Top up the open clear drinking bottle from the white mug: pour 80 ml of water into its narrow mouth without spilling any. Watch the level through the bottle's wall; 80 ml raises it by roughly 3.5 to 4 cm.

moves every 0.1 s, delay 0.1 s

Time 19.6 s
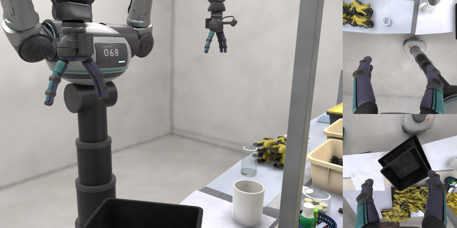C513 R461521372500600500566500575083t500450596i508549597m492549597e419458403 L534504499500600500434500425083t500550596i508451597m492451597e482444494

hold
R500502500 L500502500
R500508500e500508500 L500508500e500508500
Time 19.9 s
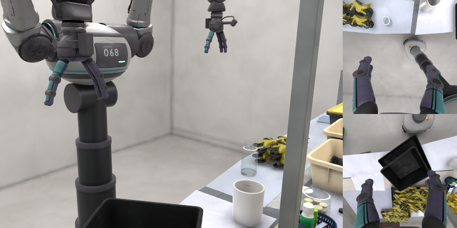C513 R461522372500600500566500575083t500450596i508549597m492549597e419459403 L534505498500600500434500425083t500550596i508451597m492451597e482444494

R500516500e500517500 L500516500e500517500
R500522500e500521500 L500522500e500521500
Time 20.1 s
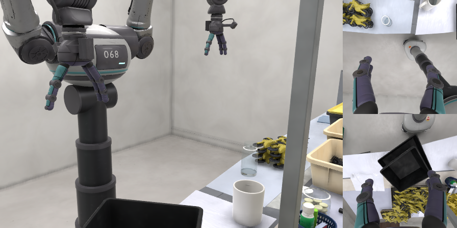C513 R461525372500600500566500575083t500450596i508549597m492549597e419462403 L534508498500600500434500425083t500550596i508451597m492451597e482447494

R500524500e501522499 L500524500e501521500
R499523501e500521499 L500523501e501521500
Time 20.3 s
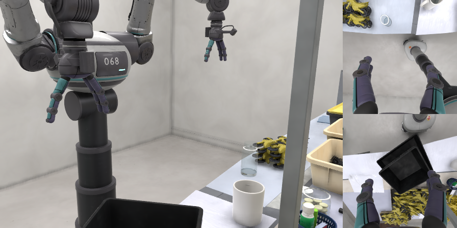C513 R461531372500600500566500575083t500450596i508549597m492549597e420467403 L535514498500600500434500425083t500550596i508451597m492451597e482452494

R499520501e500520500 L500520501e500520500
R500519500e500520500 L499519500e500520500
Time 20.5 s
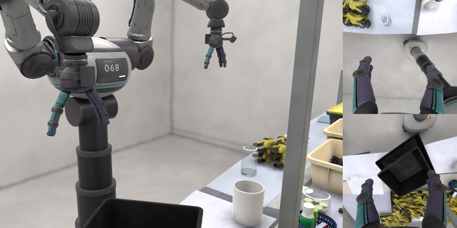C513 R461536372500600500566500575083t500450596i508549597m492549597e420471403 L535519499500600500434500425083t500550596i508451597m492451597e483457494

R500519500e500520500 L499519500e499520500
R500520500e500520500 L500520500e500520500
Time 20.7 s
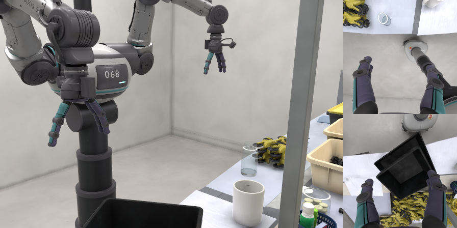C513 R461540372500600500566500575083t500450596i508549597m492549597e420476403 L534523499500600500434500425083t500550596i508451597m492451597e482461494

R500519500e500520500 L500519500e500520500
R500514500e499518501 L500514500e498520500
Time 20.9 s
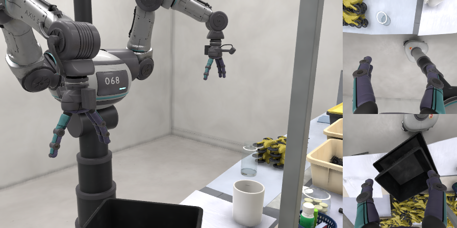C513 R461545372500600500566500575083t500450596i508549597m492549597e420481403 L534528498500600500434500425083t500550596i508451597m492451597e482466494

R500507500e499511502 L500507500e498513501
hold
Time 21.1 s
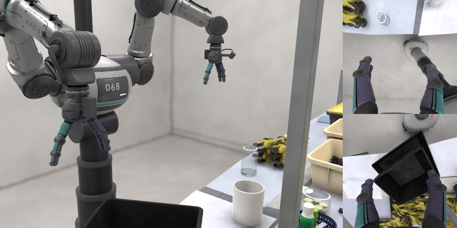C513 R461546372500600500566500575083t500450596i508549597m492549597e419483403 L534529498500600500434500425083t500550596i508451597m492451597e482469494

hold
hold
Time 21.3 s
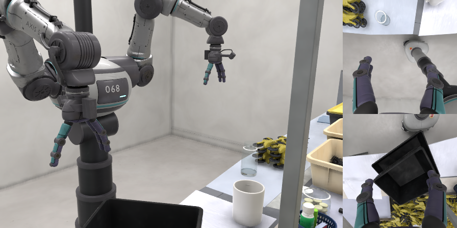C513 R461546372500600500566500575083t500450596i508549597m492549597e419483403 L535529498500600500434500425083t500550596i508451597m492451597e482469494

hold
L501504496499501499500
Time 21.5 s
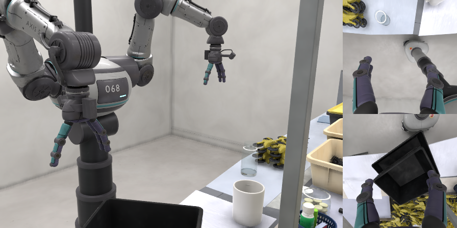C513 R461546372500600500566500575083t500450596i508549597m492549597e420483403 L534529498500600500434500425083t500550596i508451597m492451597e482469494

L503509490498503498500
L506518480496507495500
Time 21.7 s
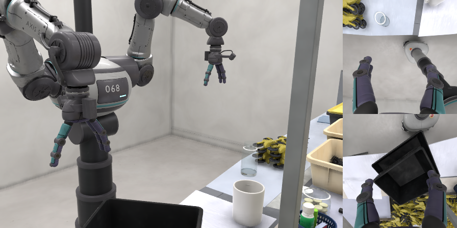C513 R461546372500600500566500575083t500450596i508549597m492549597e420483403 L535531496501600498433500426083t500550596i508451597m492451597e483469494

L509527472493510493500
L511534465491512492500
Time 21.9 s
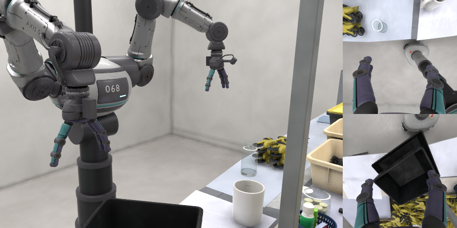C513 R461546372500600500566500575083t500450596i508549597m492549597e420483403 L537537490506600493427500431083t500550596i508451597m492451597e485470493

L512539460489514491500
L513542459488515491500
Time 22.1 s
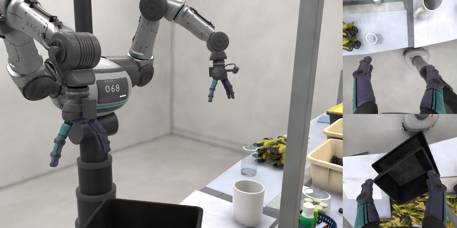C513 R461546372500600500566500575083t500450596i508549597m492549597e420483403 L540546481512598484420500439083t500550596i508451597m492451597e490472493

L514543460487516492500
L514544461485517492500
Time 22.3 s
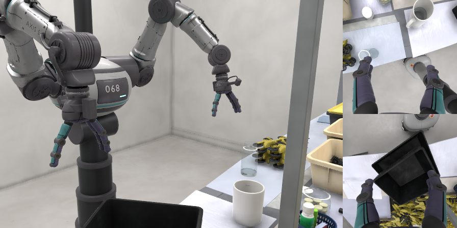C513 R461546372500600500566500575083t500450596i508549597m492549597e420483403 L543555472515595474414500450083t500550596i508451597m492451597e499475495

L513544461484517492500
L512543463483518493500
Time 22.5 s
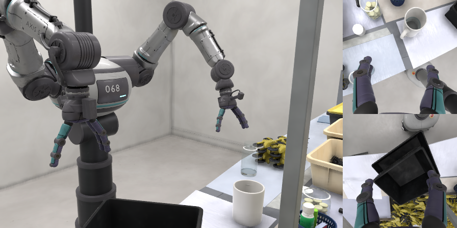C513 R461546372500600500566500575083t500450596i508549597m492549597e420483403 L546565463516590460408499462083t500550596i508451597m492451597e511483500

L511541465482519495500
L510536470482518496500
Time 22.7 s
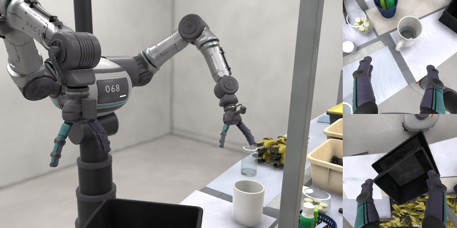C513 R461546372500600500566500575083t500450596i508549597m492549597e419483403 L548574455512583446403499476083t500550596i508451597m492451597e522496506

L508531475483517496500
L505524482485514498500
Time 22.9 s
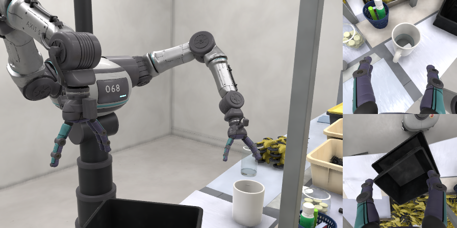C513 R461546372500600500566500575083t500450596i508549597m492549597e420483403 L550581449507575435401500489083t500550596i508451597m492451597e528509510

L502518488488511499500
L500511492492508500500
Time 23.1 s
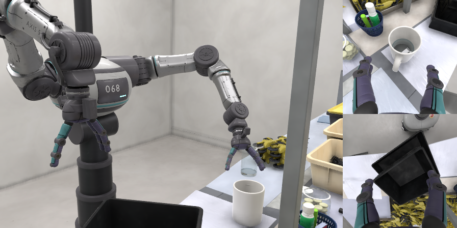C513 R461546372500600500566500575083t500450596i508549597m492549597e420483403 L551585446502569428400500497083t500550596i508451597m492451597e530518512

L500506495495505500500
L499502498497503500500
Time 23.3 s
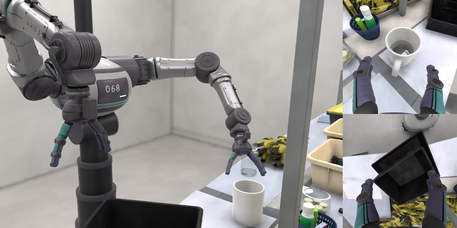C513 R461546372500600500566500575083t500450596i508549597m492549597e420483403 L551587445499566425400500501083t500550596i508451597m492451597e530521512

hold
hold
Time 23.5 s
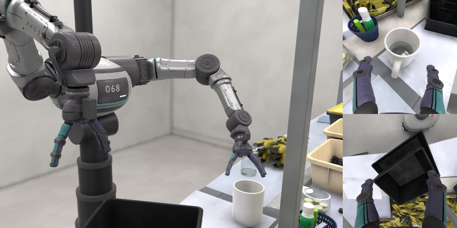C513 R461546372500600500566500575083t500450596i508549597m492549597e420483403 L551587445498565424400500502083t500550596i508451597m492451597e530521512

hold
L499503494
L498507487
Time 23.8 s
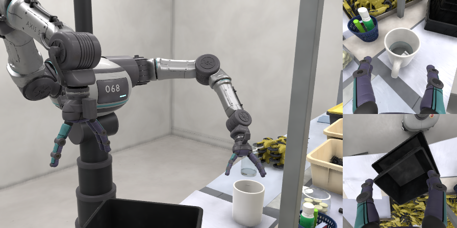C513 R461546372500600500566500575083t500450596i508549597m492549597e420483403 L551587444498565424400500502083t500550596i508451597m492451597e530522511

L498513479
L498517474
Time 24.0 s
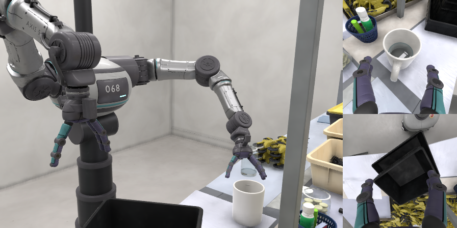C513 R461546372500600500566500575083t500450596i508549597m492549597e420483403 L551589441498565424400500502083t500550596i508451597m492451597e530525507

L498517476
L498514481
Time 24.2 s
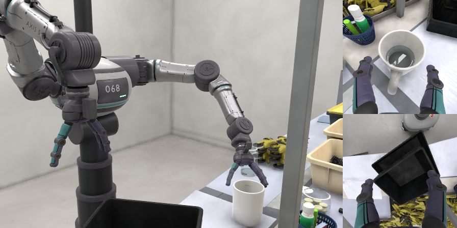C513 R461546372500600500566500575083t500450596i508549597m492549597e420483403 L550593435498565424400500502083t500550596i508451597m492451597e528529501

L499510488
L500506493
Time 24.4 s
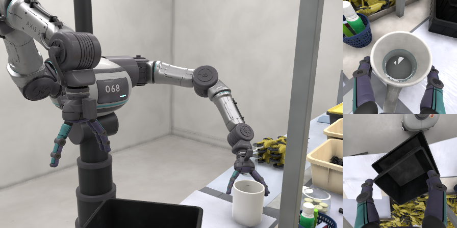C513 R461546372500600500566500575083t500450596i508549597m492549597e420483403 L550596431498565424400500502083t500550596i508451597m492451597e527532498

L500503497
hold
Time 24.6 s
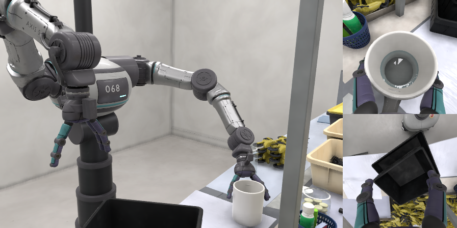C513 R461546372500600500566500575083t500450596i508549597m492549597e420483403 L550597430498565424400500502083t500550596i508450597m492451597e526533497

hold
Lm500502500
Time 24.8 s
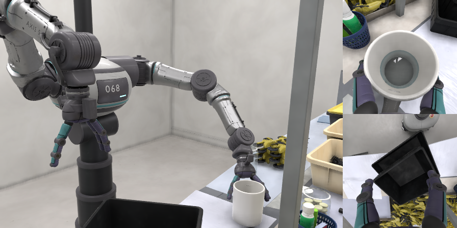C513 R461546372500600500566500575083t500450596i508549597m492549597e420483403 L550597430498565424400500502083t500550596i508450597m492451597e526533497

Lm500505500
Lm500505500
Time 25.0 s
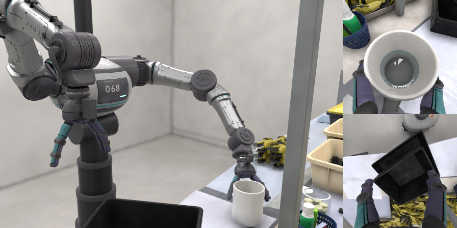C513 R461546372500600500566500575083t500450596i508549597m492549597e420483403 L550597430498565424400500502083t500550596i508450597m492452597e526533497

Lm500504500
Lm500504500
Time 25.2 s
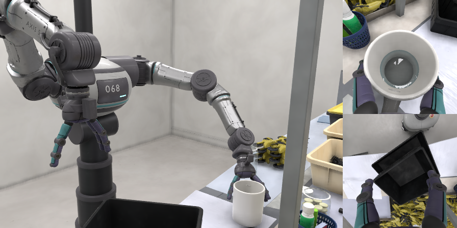C513 R461546372500600500566500575083t500450596i508549597m492549597e420483403 L550597430498565424400500502083t500550596i508450597m492457597e526533497

Lm500504500
Lm500504500
Lt500498501i500501501m500501500
Lt500479505i500516504m500515502
Lt500459502i500532504m500530499
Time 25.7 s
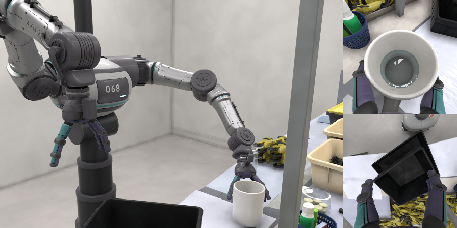C513 R461546372500600500566500575083t500450596i508549597m492549597e420483403 L550597430498565424400500502083t500549596i508451597m492459597e526533497

Lt500448494i500542500m500541494
Lt500452492i500536499m500543492
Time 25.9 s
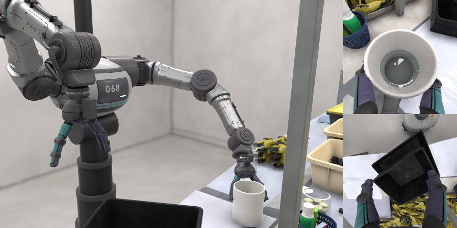C513 R461546372500600500566500575083t500450596i508549597m492549597e420483403 L550597430498565424400500502072t500542598i508458599m492460597e526533497

Lt500453490i500536497m500544490
Li500536498
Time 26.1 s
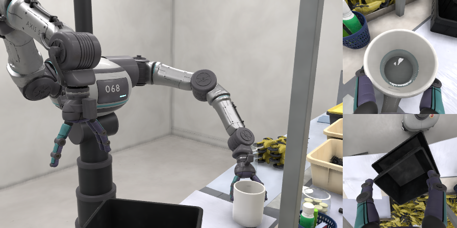C513 R461546372500600500566500575083t500450596i508549597m492549597e420483403 L550597430498565424400500502071t500541599i508459599m492460597e526533497

hold
L499499500
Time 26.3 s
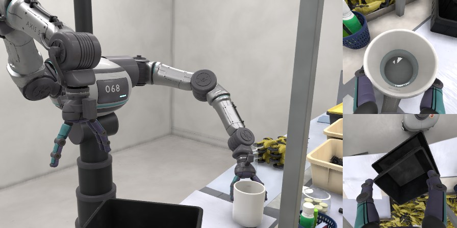C513 R461546372500600500566500575083t500450596i508549597m492549597e420483403 L550597430498565424400500502071t500542598i508459599m492461597e526533497

L500496500
L501491501
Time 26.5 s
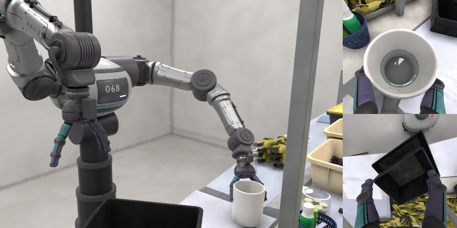C513 R461546372500600500566500575083t500450596i508549597m492549597e420483403 L550597430498566424400500502071t500542598i508459599m492461597e526533497

L500484504500499500500
R499499501 L500478508501498500500
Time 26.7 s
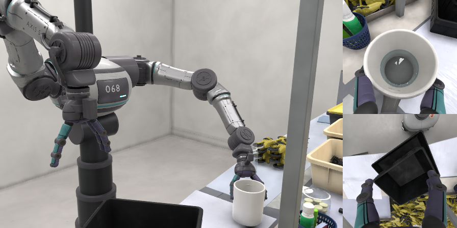C513 R461546372500600500566500575083t500450596i508549597m492549597e420483403 L550595430498565424400500502071t500542598i508459599m492461597e527530498

L500472517500495500500
L500471527500491500500
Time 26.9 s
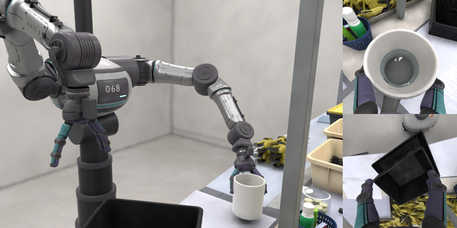C513 R461546372500600500566500575083t500450596i508549597m492549597e419483403 L550590432500566425400500500071t500542598i508459599m492461597e529524503

L499474537500488500500
L499478544500486500500
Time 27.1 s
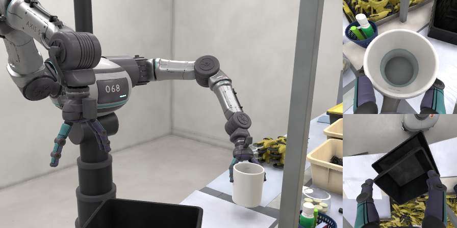C513 R461546372500600500566500575083t500450596i508549597m492549597e419483403 L550584439506566425400500491071t500542598i508459599m492461597e530518513

L498482547500485500500
L497486549500485500500i500534498
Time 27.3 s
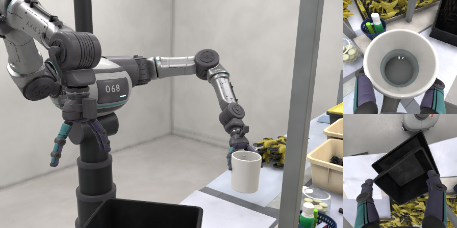C513 R461546372500600500566500575083t500450596i508549597m492549597e419483403 L551580450515566426402500480071t500542598i508459599m492461597e529515525

L497489549500485500500
L497492548500485502500
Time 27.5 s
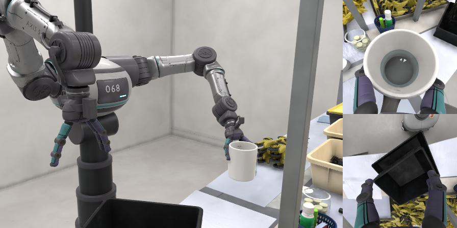C513 R461546372500600500566500575083t500450596i508549597m492549597e419483403 L550577461524566428405500469071t500542598i508459599m492461597e526515536

L497494543501486505500
L497495537501488508500e482498532
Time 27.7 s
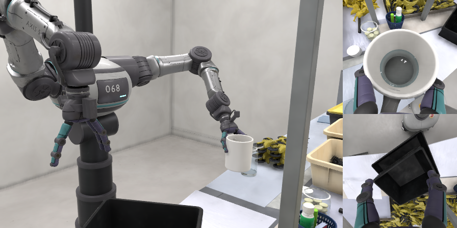C513 R461546372500600500566500575083t500450596i508549597m492549597e419483403 L550576471530566432409498458071t500542598i508459599m492461597e522514545

L497496532500489510500e484493523
L497496530500489513500e488478509
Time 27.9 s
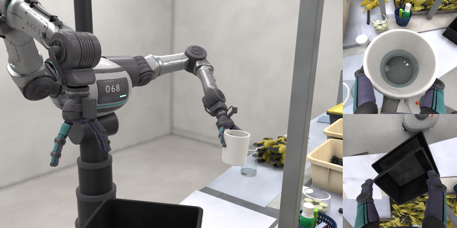C513 R461546372500600500566500575083t500450596i508549597m492549597e419483403 L549575478531569435414492450071t500542598i508459599m492461597e518514551

L499495530502489514500
L500495528502490514500
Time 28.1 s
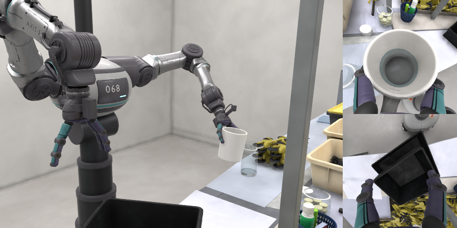C513 R461546372500600500566500575083t500450596i508549597m492549597e419483403 L548574485529572437419483443071t500542598i508459599m492461597e516506550

L501495525502491515500
L503495522502491516500
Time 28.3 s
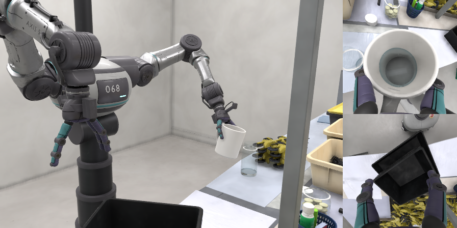C513 R461546372500600500566500575083t500450596i508549597m492549597e419483403 L548574491526576440426475437071t500542598i508459599m492461597e516496544

L504495518502492516500
L505495515502494515500
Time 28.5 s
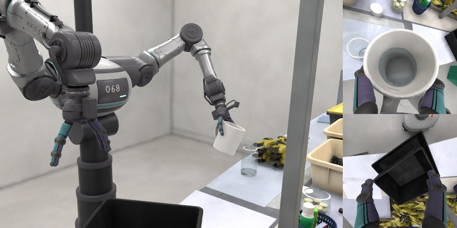C513 R461546372500600500566500575083t500450596i508549597m492549597e419483403 L549573496520580443434468432071t500542598i508459598m492461597e517490533

L506495511502495514500m500545490
L507496507502496512500
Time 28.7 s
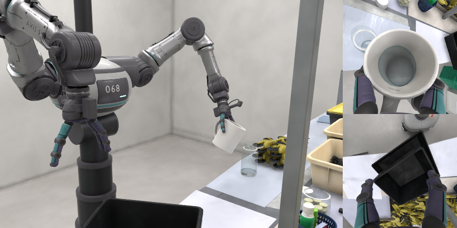C513 R461546372500600500566500575083t500450596i508549597m492549597e419483403 L550572499513582445441462429071t500542598i508459598m492461597e518488526

L506497504502497509500
L505497502501498506500
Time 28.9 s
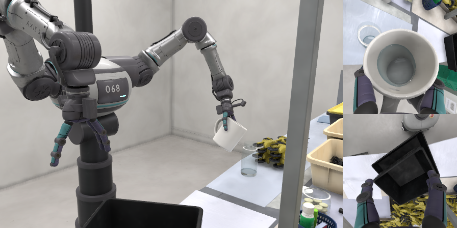C513 R461546372500600500566500575083t500450596i508549597m492549597e419483403 L551572500508584447447458426071t500542598i508459598m492461597e519489521

L503498501501499503500
hold
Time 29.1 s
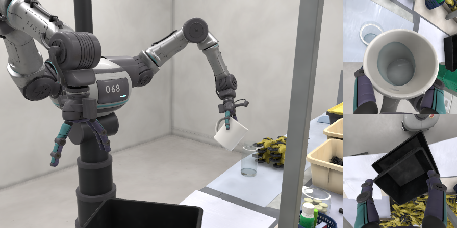C513 R461546372500600500566500575083t500450596i508549597m492549597e419483403 L552571500505585447449457425071t500542598i508459598m492461597e519489520

hold
hold
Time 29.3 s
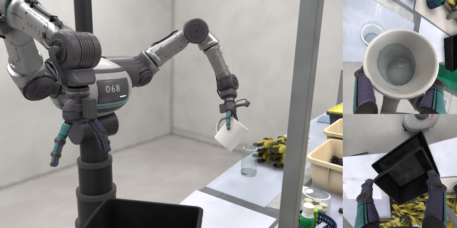C513 R461546372500600500566500575083t500450596i508549597m492549597e419483403 L552572500505585448450457425071t500542598i508459598m492461597e519489520

hold
L500498500499500501500
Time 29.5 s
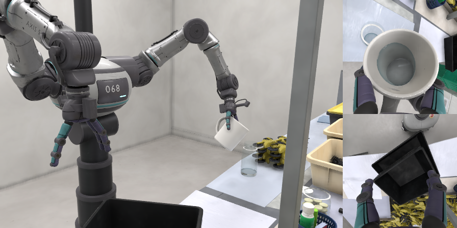C513 R461546372500600500566500575083t500450596i508549597m492549597e419483403 L552572500505585448449457425071t500542598i508459598m492461597e519489520

hold
L499499501500500500500i500533499
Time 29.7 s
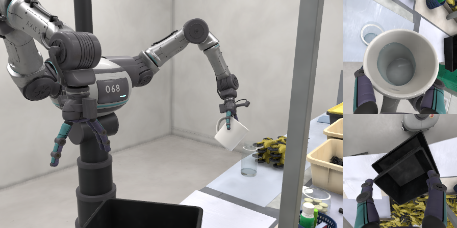C513 R461546372500600500566500575083t500450596i508549597m492549597e419483403 L553571500504585447450456425071t500542598i508459598m492461597e519489520

hold
hold
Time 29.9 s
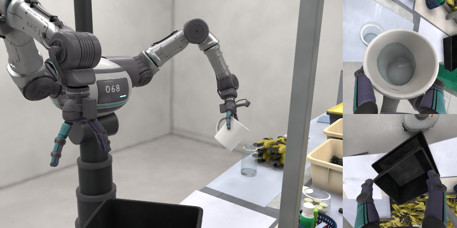C513 R461546372500600500566500575083t500450596i508549597m492549597e419483403 L552572500505585447450456425071t500542598i508459598m492461597e519489520

L500498500
hold
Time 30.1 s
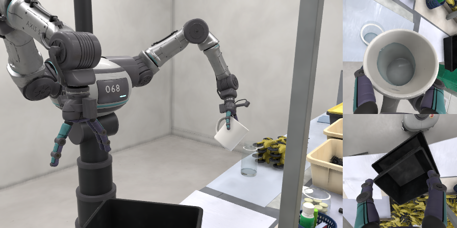C513 R461546372500600500566500575083t500450596i508549597m492549597e419483403 L552572500505585447450456425071t500542598i508459598m492461597e519489520

hold
hold
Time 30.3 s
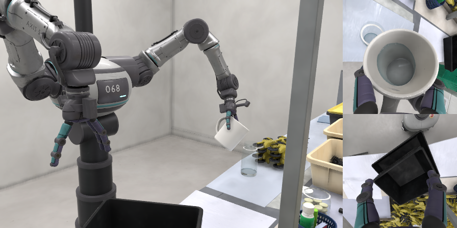C513 R461546372500600500566500575083t500450596i508549597m492549597e419483403 L552571500505585447450456425071t500542598i508459598m492461597e519489520

hold
hold
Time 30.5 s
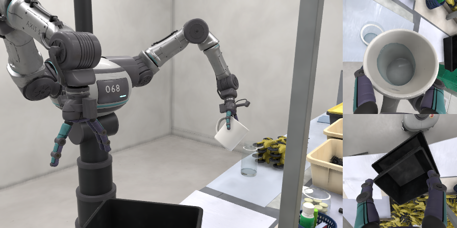C513 R461546372500600500566500575083t500450596i508549597m492549597e419483403 L552571500505585447450456425071t500542598i508459598m492461597e519489520

hold
hold
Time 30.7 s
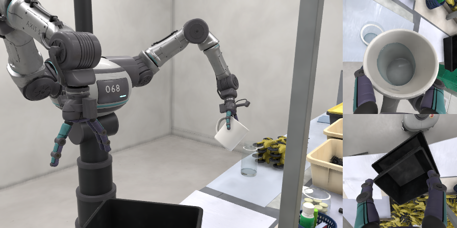C513 R461546372500600500566500575083t500450596i508549597m492549597e419483403 L552571500505585447450456425071t500542598i508459598m492461597e519489520

L504500500499500505500m500546490
L507502500498500511500
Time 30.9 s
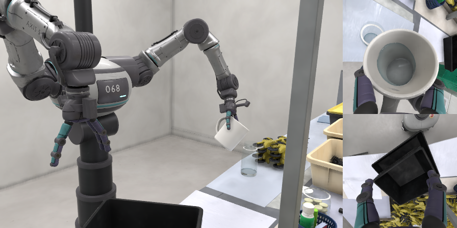C513 R461546372500600500566500575083t500450596i508549597m492549597e419483403 L553572500504585447450456425071t500542598i508459598m492461597e520490519

L508502501499500515500
L507501501499500518500
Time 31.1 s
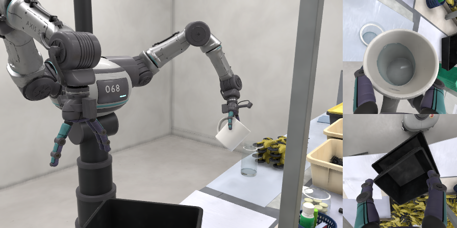C513 R461546372500600500566500575083t500450596i508549597m492549597e419483403 L554572500495584446455450426071t500542598i508459598m492461597e523494517

L504500501499500519500
L501500501499500518500
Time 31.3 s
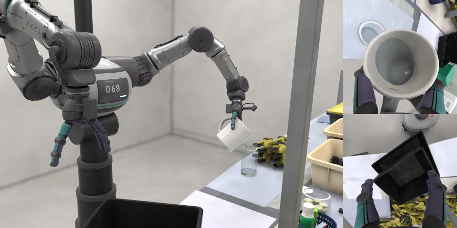C513 R461546372500600500566500575083t500450596i508549597m492549597e419483403 L556573500484582445462444427071t500541598i508459598m492461597e525499515

L500499500499500512500
L500499500500500505500
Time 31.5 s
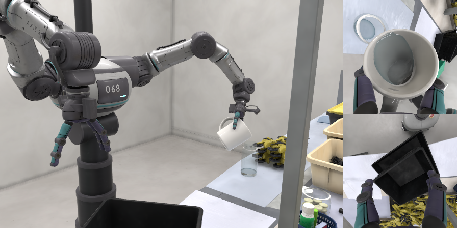C513 R461546372500600500566500575083t500450596i508549597m492549597e419483403 L556573501474579445470439427071t500541598i508459598m492461597e526503515

L500498500500500502500
L500498500499500502500t500454492i500532499m500547489
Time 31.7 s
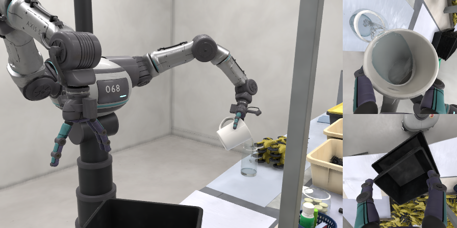C513 R461546372500600500566500575083t500450596i508549597m492549597e419483403 L556573501472578445471438427071t500541598i508459598m492461597e527503515

hold
L500498500500500502500
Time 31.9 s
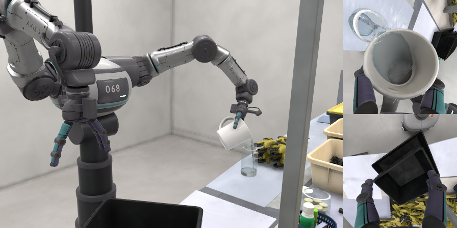C513 R461546372500600500566500575083t500450596i508549597m492549597e419483403 L556573501471578444472437427071t500541598i508459598m492461597e527504515

hold
L500498500500500502500
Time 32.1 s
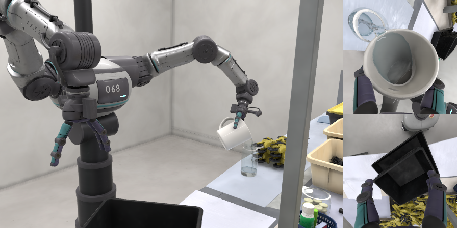C513 R461546372500600500566500575083t500450596i508549597m492549597e419483403 L556573500469577444473437427071t500541598i508459598m492461597e527504515

hold
L500499501500500501500
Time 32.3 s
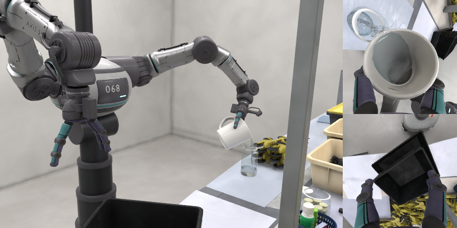C513 R461546372500600500566500575083t500450596i508549597m492549597e419483403 L556573500469577444474437427071t500541598i508459598m492461597e527505515

L501498501500500502500
hold
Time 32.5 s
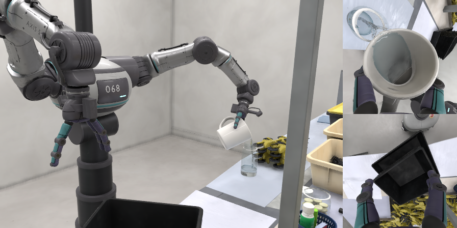C513 R461546372500600500566500575083t500450596i508549597m492549597e419483403 L556573501468577444474436427071t500541598i508459598m492461597e527505515

L500499500500500502500
L500499500500500502500
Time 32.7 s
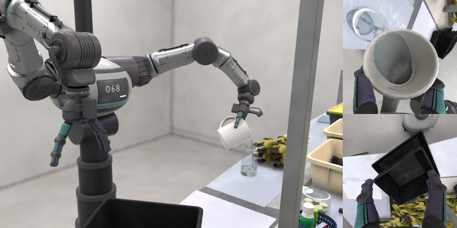C513 R461546372500600500566500575083t500450596i508549597m492549597e419483403 L556573501467576444475436427071t500541598i508459598m492461597e528506515

L500498501500500502500
L500498501499500502500
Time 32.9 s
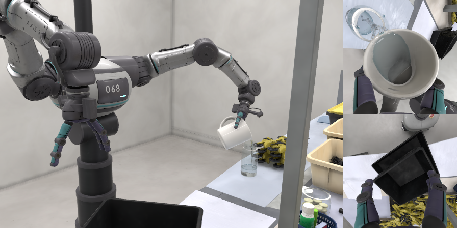C513 R461546372500600500566500575083t500450596i508549597m492549597e419483403 L556573500466576444476436427071t500541598i508459598m492461597e528506515

L500498500499500502500
L500498500500500502500
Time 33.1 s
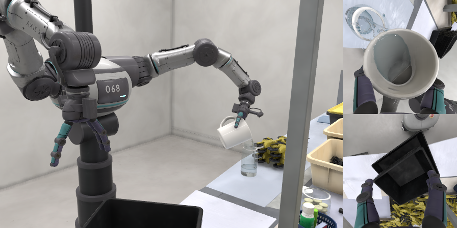C513 R461546372500600500566500575083t500450596i508549597m492549597e419483403 L556572501465575444477435428071t500541598i508459598m492461597e528507515

L500498500500500502500
L500499500500500502500
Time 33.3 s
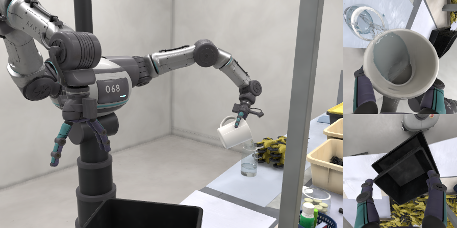C513 R461546372500600500566500575083t500450596i508549597m492549597e419483403 L556572501464574444478435428071t500541598i508459598m492461597e528508515

L500499501500500502500
L501498501500500502500
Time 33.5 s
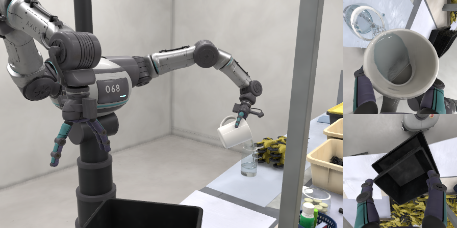C513 R461546372500600500566500575083t500450596i508549597m492549597e419483403 L557572501463574444479434428071t500541598i508459598m492461597e528508515

L501498500500500502500
L500498500500500502500
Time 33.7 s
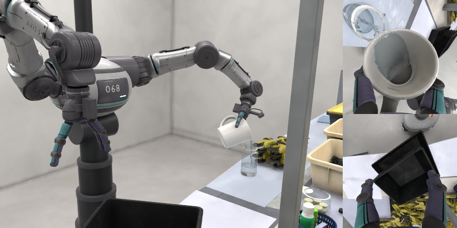C513 R461546372500600500566500575083t500450596i508549597m492549597e419483403 L557572501462573444480434428071t500541598i508459598m492461597e528509515

L500498500500500502500i500531499m500548488
L500498500500500503500
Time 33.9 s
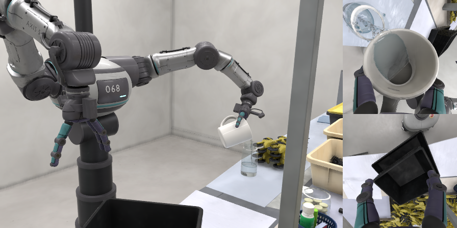C513 R461546372500600500566500575083t500450596i508549597m492549597e419483403 L557572501461573444481434428071t500541598i508459598m492461597e529510516

hold
L501499501500500502500
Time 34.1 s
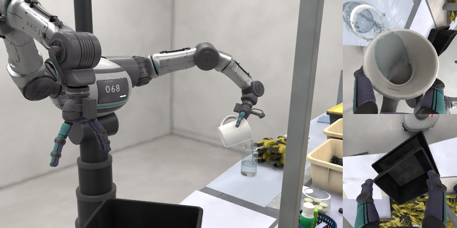C513 R461546372500600500566500575083t500450596i508549597m492549597e419483403 L557572500459572444482433428071t500541598i508459598m492461597e529510516

L501499501499500502500
L501498500499500502500
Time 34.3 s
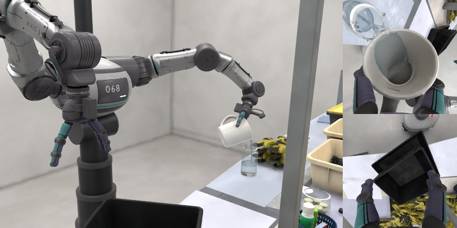C513 R461546372500600500566500575083t500450596i508549597m492549597e419483403 L557572501458571444483433428071t500541598i508459598m492461597e529512516

L501498500500500503500
L501498501500500501500
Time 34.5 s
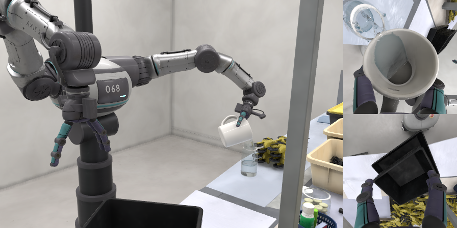C513 R461546372500600500566500575083t500450596i508549597m492549597e419483403 L557572501457570443484432428071t500541598i508459598m492461597e529513516

L499499500500500493500
L497500500501500485500
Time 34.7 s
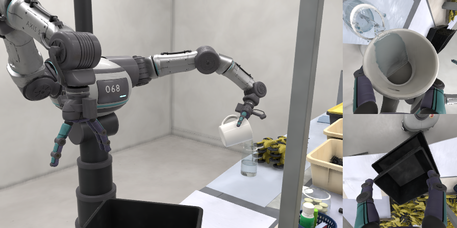C513 R461546372500600500566500575083t500450596i508549597m492549597e419483403 L558572501458571443483433428071t500541598i508459598m492461597e529511516

L496500500501500482500
L496500500501500482500
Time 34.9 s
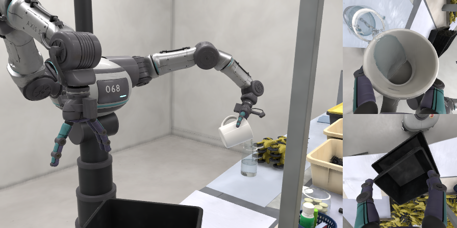C513 R461546372500600500566500575083t500450596i508549597m492549597e419483403 L557572501467576444475436427071t500541598i508459598m492461597e527504516

L496499501501500483500
L495496500501500484500
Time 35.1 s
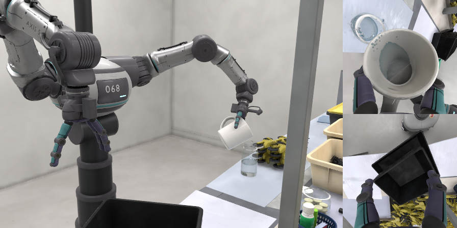C513 R461546372500600500566500575083t500450596i508549597m492549597e419483403 L556573501478580445466441427071t500541598i508459598m492461597e525499516

L494496500501500486500e490480501
L494497500501500486500
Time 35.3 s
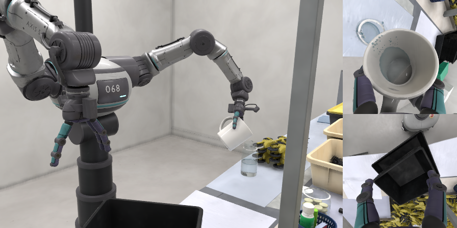C513 R461546372500600500566500575083t500450596i508549597m492549597e419483403 L556572500488583445459446426071t500541598i508459598m492461597e523495517

L494498500501500486500
L493499500501499488500
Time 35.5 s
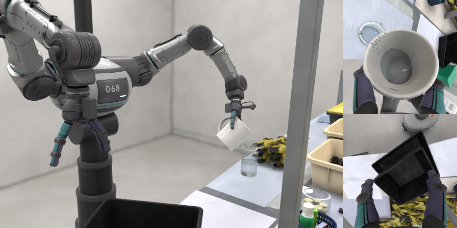C513 R461546372500600500566500575083t500450596i508549597m492549597e419483403 L554572500497584446454451426071t500541598i508459598m492461597e521491518

L495499500500500493500
hold
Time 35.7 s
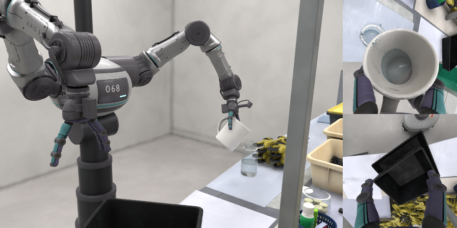C513 R461546372500600500566500575083t500450596i508549597m492549597e419483403 L553572500504585447450456425071t500541598i508459598m492461597e520490520

hold
hold
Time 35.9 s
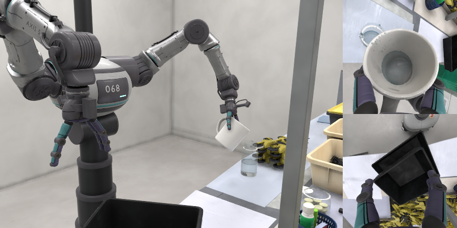C513 R461546372500600500566500575083t500450596i508549597m492549597e419483403 L553572500505584447449456426071t500541598i508459598m492461597e520490520

hold
hold
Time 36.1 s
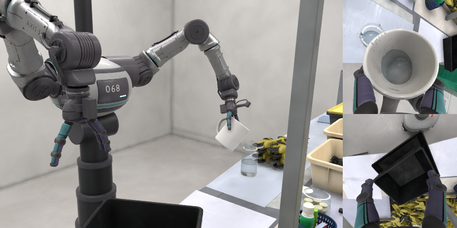C513 R461546372500600500566500575083t500450596i508549597m492549597e419483403 L553572500505584447449456426071t500541598i508459598m492461597e520490520

hold
hold
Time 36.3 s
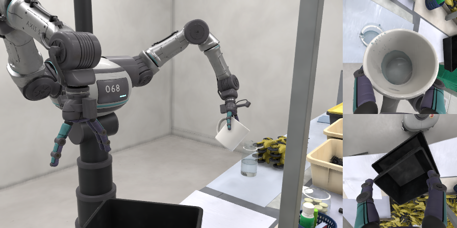C513 R461546372500600500566500575083t500450596i508549597m492549597e419483403 L553572500505584447449456426071t500541598i508459598m492461597e520490520

hold
L497499500500500498500
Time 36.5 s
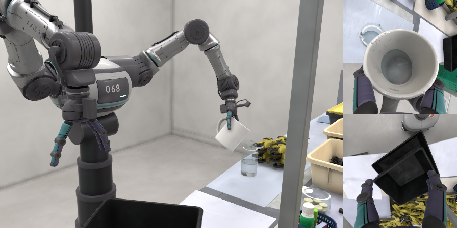C513 R461546372500600500566500575083t500450596i508549597m492549597e419483403 L553572500505584447449456426071t500541598i508459598m492461597e520490520

L494500499500501496500
L492500497499503493500
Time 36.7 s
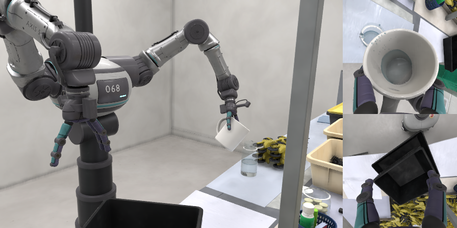C513 R461546372500600500566500575083t500450596i508549597m492549597e419483403 L552572500506584447448457426071t500541598i508459598m492461597e519489522

L491501494498504489500
L492501489498505486500t500455492i500530499
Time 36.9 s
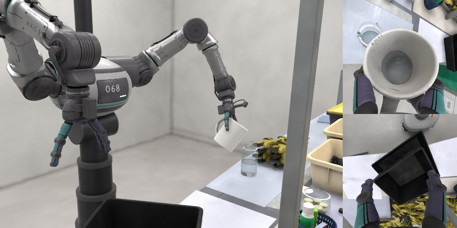C513 R461546372500600500566500575083t500450596i508549597m492549597e419483403 L551572499511583446444460428071t500541598i508459598m492461597e518489527

L494502485498507484500
L496502481498508484500
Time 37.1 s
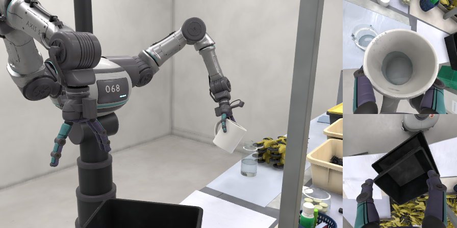C513 R461546372500600500566500575083t500450596i508549597m492549597e419483403 L549573496518581444436466431071t500541598i508459598m492461597e517491535

L496502479498509485500
L497502475499510485500
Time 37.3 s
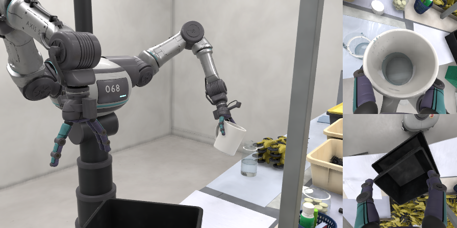C513 R461546372500600500566500575083t500450596i508549597m492549597e419483403 L549574492524577441428473436071t500541598i508459598m492461597e517498544

L499502471499511485500
L502503469499511486500
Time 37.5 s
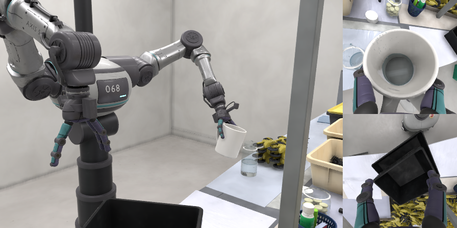C513 R461546372500600500566500575083t500450596i508549597m492549597e419483403 L548574486527574439421481442071t500542598i508459598m492461597e518508549

L503503468500511487500
L503503461500513489500
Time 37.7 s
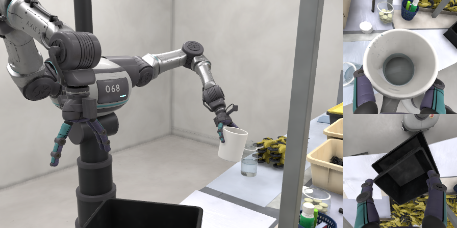C513 R461546372500600500566500575083t500450596i508549597m492549597e419483403 L549575479530571436415490449071t500542598i508459598m492461597e520514548

L503504453499515492500
L501506448499516496500
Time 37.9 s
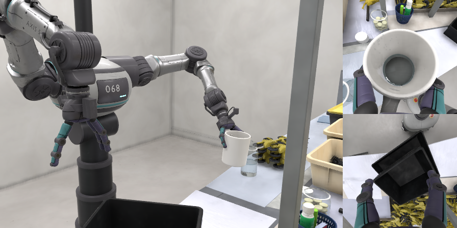C513 R461546372500600500566500575083t500450596i508549597m492549597e419483403 L550576470528569433409497458071t500542598i508459598m492461597e525515539

L500508448499517499500
L500511449499517500500
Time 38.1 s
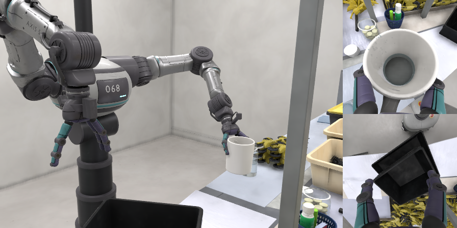C513 R461546372500600500566500575083t500450596i508549597m492549597e419483403 L550578458522568430405499470071t500542598i508459598m492461597e529515527

L500513451499516501500
L500516457500514500500
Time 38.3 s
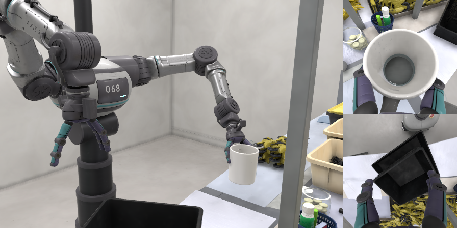C513 R461546372500600500566500575083t500450596i508549597m492549597e419483403 L550582447512568428402499482071t500542598i508459598m492461597e530515513

L500518464500512500500
L499520474500509500500
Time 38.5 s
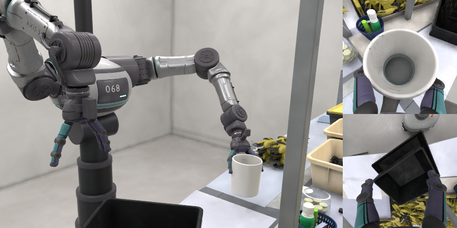C513 R461546372500600500566500575083t500450596i508549597m492549597e419483403 L550586438505568427400499492071t500542598i508459598m492461597e528519502

L499521482500506500500
L499519490499503500500
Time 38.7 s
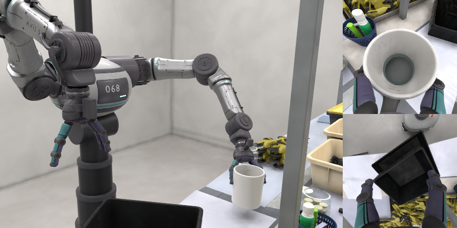C513 R461546372500600500566500575083t500450596i508549597m492549597e419483403 L550591433500568427400498498071t500542598i508459598m492461597e527524496

L499516495
L500511499
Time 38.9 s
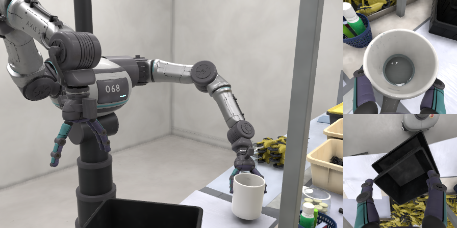C513 R461546372500600500566500575083t500450596i508549597m492549597e419483403 L550595431498568426400498500071t500542598i508459598m492461597e526529495

L500506500t500463497i500524501m500540494
L500502500t500486502i500509502m500516501
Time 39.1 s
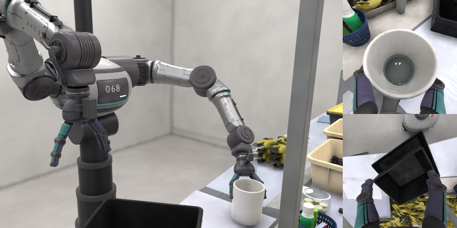C513 R461546372500600500566500575083t500450596i508549597m492549597e419483403 L550597431499568426400498500071t500542598i508459598m492461597e526530494

Lt500501500i500499500m500500501
Lm500499500
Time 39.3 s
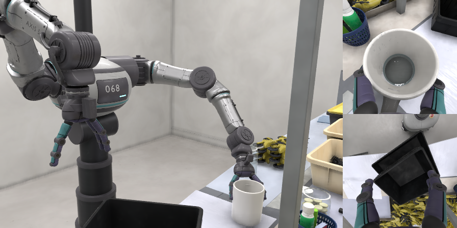C513 R461546372500600500566500575083t500450596i508549597m492549597e419483403 L550597431499568426400499500073t500543597i508458598m492460597e526530494

hold
Lt500499501i500500501m500499500
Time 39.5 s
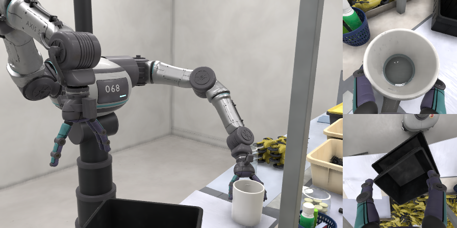C513 R461546372500600500566500575083t500450596i508549597m492549597e419483403 L550598431499568426400499500076t500545597i508457598m492459597e526531494

Lt500501501i500498501m500498501
Lt500505500i500497500m500493500
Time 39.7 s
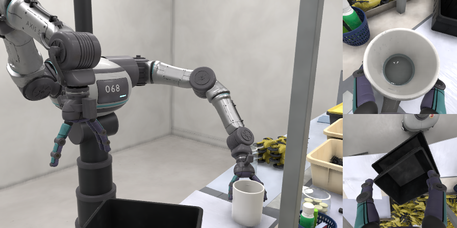C513 R461546372500600500566500575083t500450596i508549597m492549597e419483403 L550598431499568426400498500077t500545597i508456598m492458597e526531494

Lt500505499i500496499
L500500500i500496499
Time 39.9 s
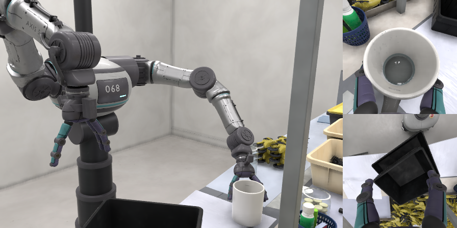C513 R461546372500600500566500575083t500450596i508549597m492549597e419483403 L550598431499568426400498500083t500550597i508454598m492454597e526531494

Li500496499
Li500497499
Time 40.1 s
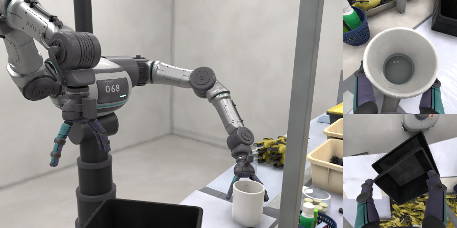C513 R461546372500600500566500575083t500450596i508549597m492549597e419483403 L550598431499568426400498500083t500551596i508451597m492451597e526531494

hold
Li500501500
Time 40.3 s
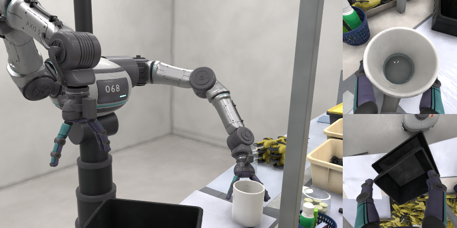C513 R461546372500600500566500575083t500450596i508549597m492549597e419483403 L550598431499568426400498500083t500551596i508449597m492451597e526531494

Lt500499499
Li500502500
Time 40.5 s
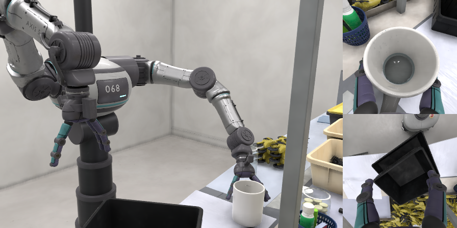C513 R461546372500600500566500575083t500450596i508549597m492549597e419483403 L550598431499568426400498500083t500551596i508450597m492451597e526531494

L500497503t500499500i500501500
L500493507
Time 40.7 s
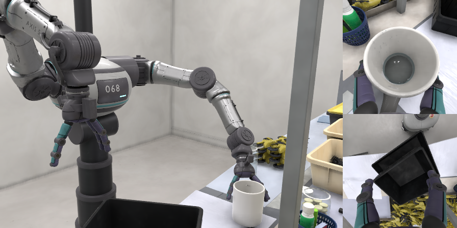C513 R461546372500600500566500575083t500450596i508549597m492549597e419483403 L550598431499568426400498500083t500550595i508451597m492451597e526530495

L500487512
L500480518
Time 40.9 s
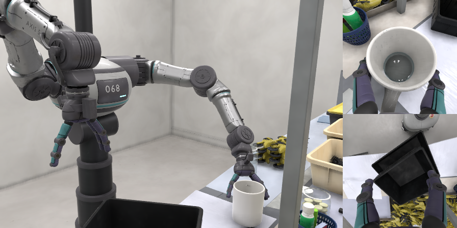C513 R461546372500600500566500575083t500450596i508549597m492549597e419483403 L550596433499568426400498500083t500550596i508451597m492451597e527527498

L501472522
L501466524
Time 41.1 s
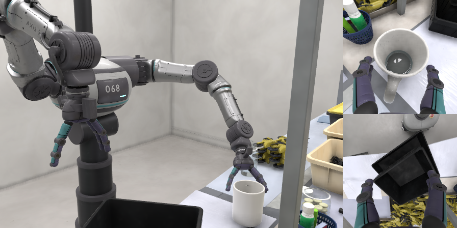C513 R461546372500600500566500575083t500450596i508549597m492549597e419483403 L550591437499568426400498500083t500550596i508451597m492451597e529521503

L500464522
L500465518
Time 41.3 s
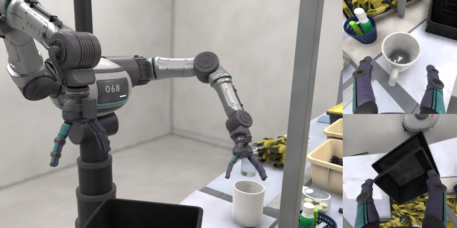C513 R461546372500600500566500575083t500450596i508549597m492549597e419483403 L550583442499568426400498500083t500550596i508451597m492451597e529513509

L500473512
L500483507
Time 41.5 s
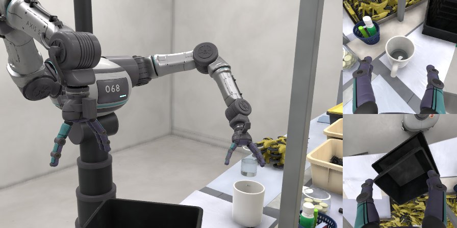C513 R461546372500600500566500575083t500450596i508549597m492549597e419483403 L550576446499568426400498500083t500550596i508451597m492451597e528508512

L500492504
hold
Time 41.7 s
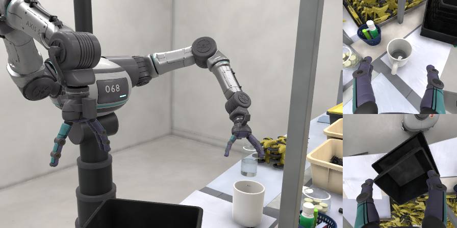C513 R461546372500600500566500575083t500450596i508549597m492549597e419483403 L550573447499568426400498500083t500550596i508451597m492451597e527506512

L500499500
hold
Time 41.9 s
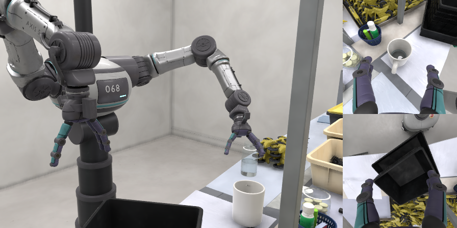C513 R461546372500600500566500575083t500450596i508549597m492549597e419483403 L550573447499568426400498500083t500550596i508451597m492451597e527506512

hold
hold
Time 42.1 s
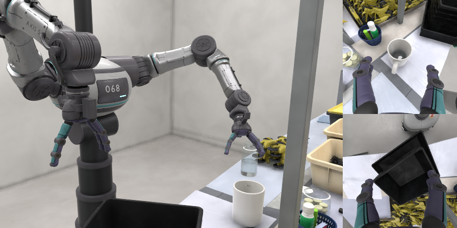C513 R461546372500600500566500575083t500450596i508549597m492549597e419483403 L550573447499568426400498500083t500550596i508451597m492451597e527506512

hold
hold
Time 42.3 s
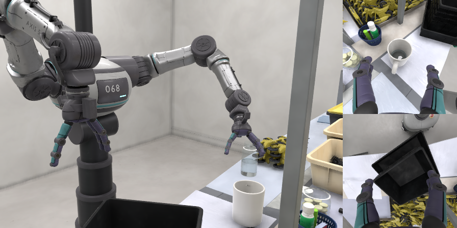C513 R461546372500600500566500575083t500450596i508549597m492549597e419483403 L550573447499568426400498500083t500550596i508451597m492451597e527506512

hold
hold
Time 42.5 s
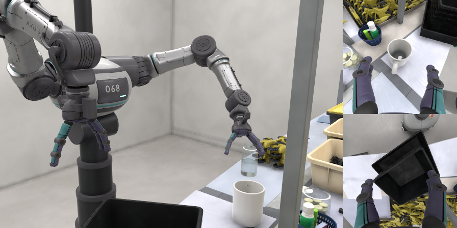C513 R461546372500600500566500575083t500450596i508549597m492549597e419483403 L550573447499568426400498500083t500550596i508451597m492451597e527506512

hold
hold
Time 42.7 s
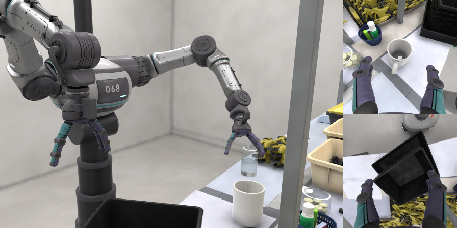C513 R461546372500600500566500575083t500450596i508549597m492549597e419483403 L550573447499568426400498500083t500550596i508451597m492451597e527506512

hold
hold
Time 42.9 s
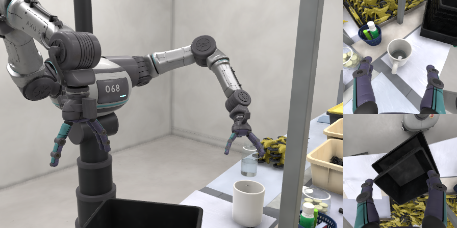C513 R461546372500600500566500575083t500450596i508549597m492549597e419483403 L550573447499568426400498500083t500550596i508451597m492451597e527506512

hold
hold
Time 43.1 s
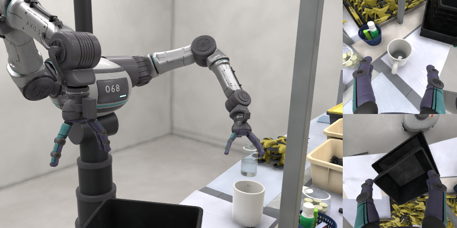C513 R461546372500600500566500575083t500450596i508549597m492549597e419483403 L550573447499568426400498500083t500550596i508451597m492451597e527506512

hold
hold
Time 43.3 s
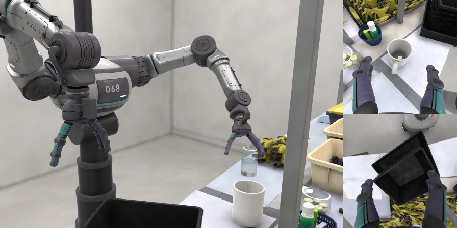C513 R461546372500600500566500575083t500450596i508549597m492549597e419483403 L550573447499568426400498500083t500550596i508451597m492451597e527506512

hold
hold
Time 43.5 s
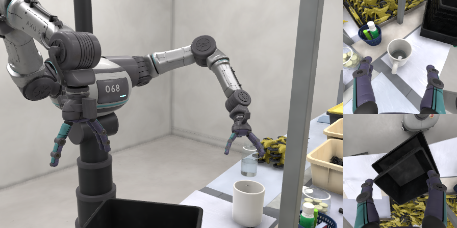C513 R461546372500600500566500575083t500450596i508549597m492549597e419483403 L550573447499568426400498500083t500550596i508451597m492451597e527506512

done
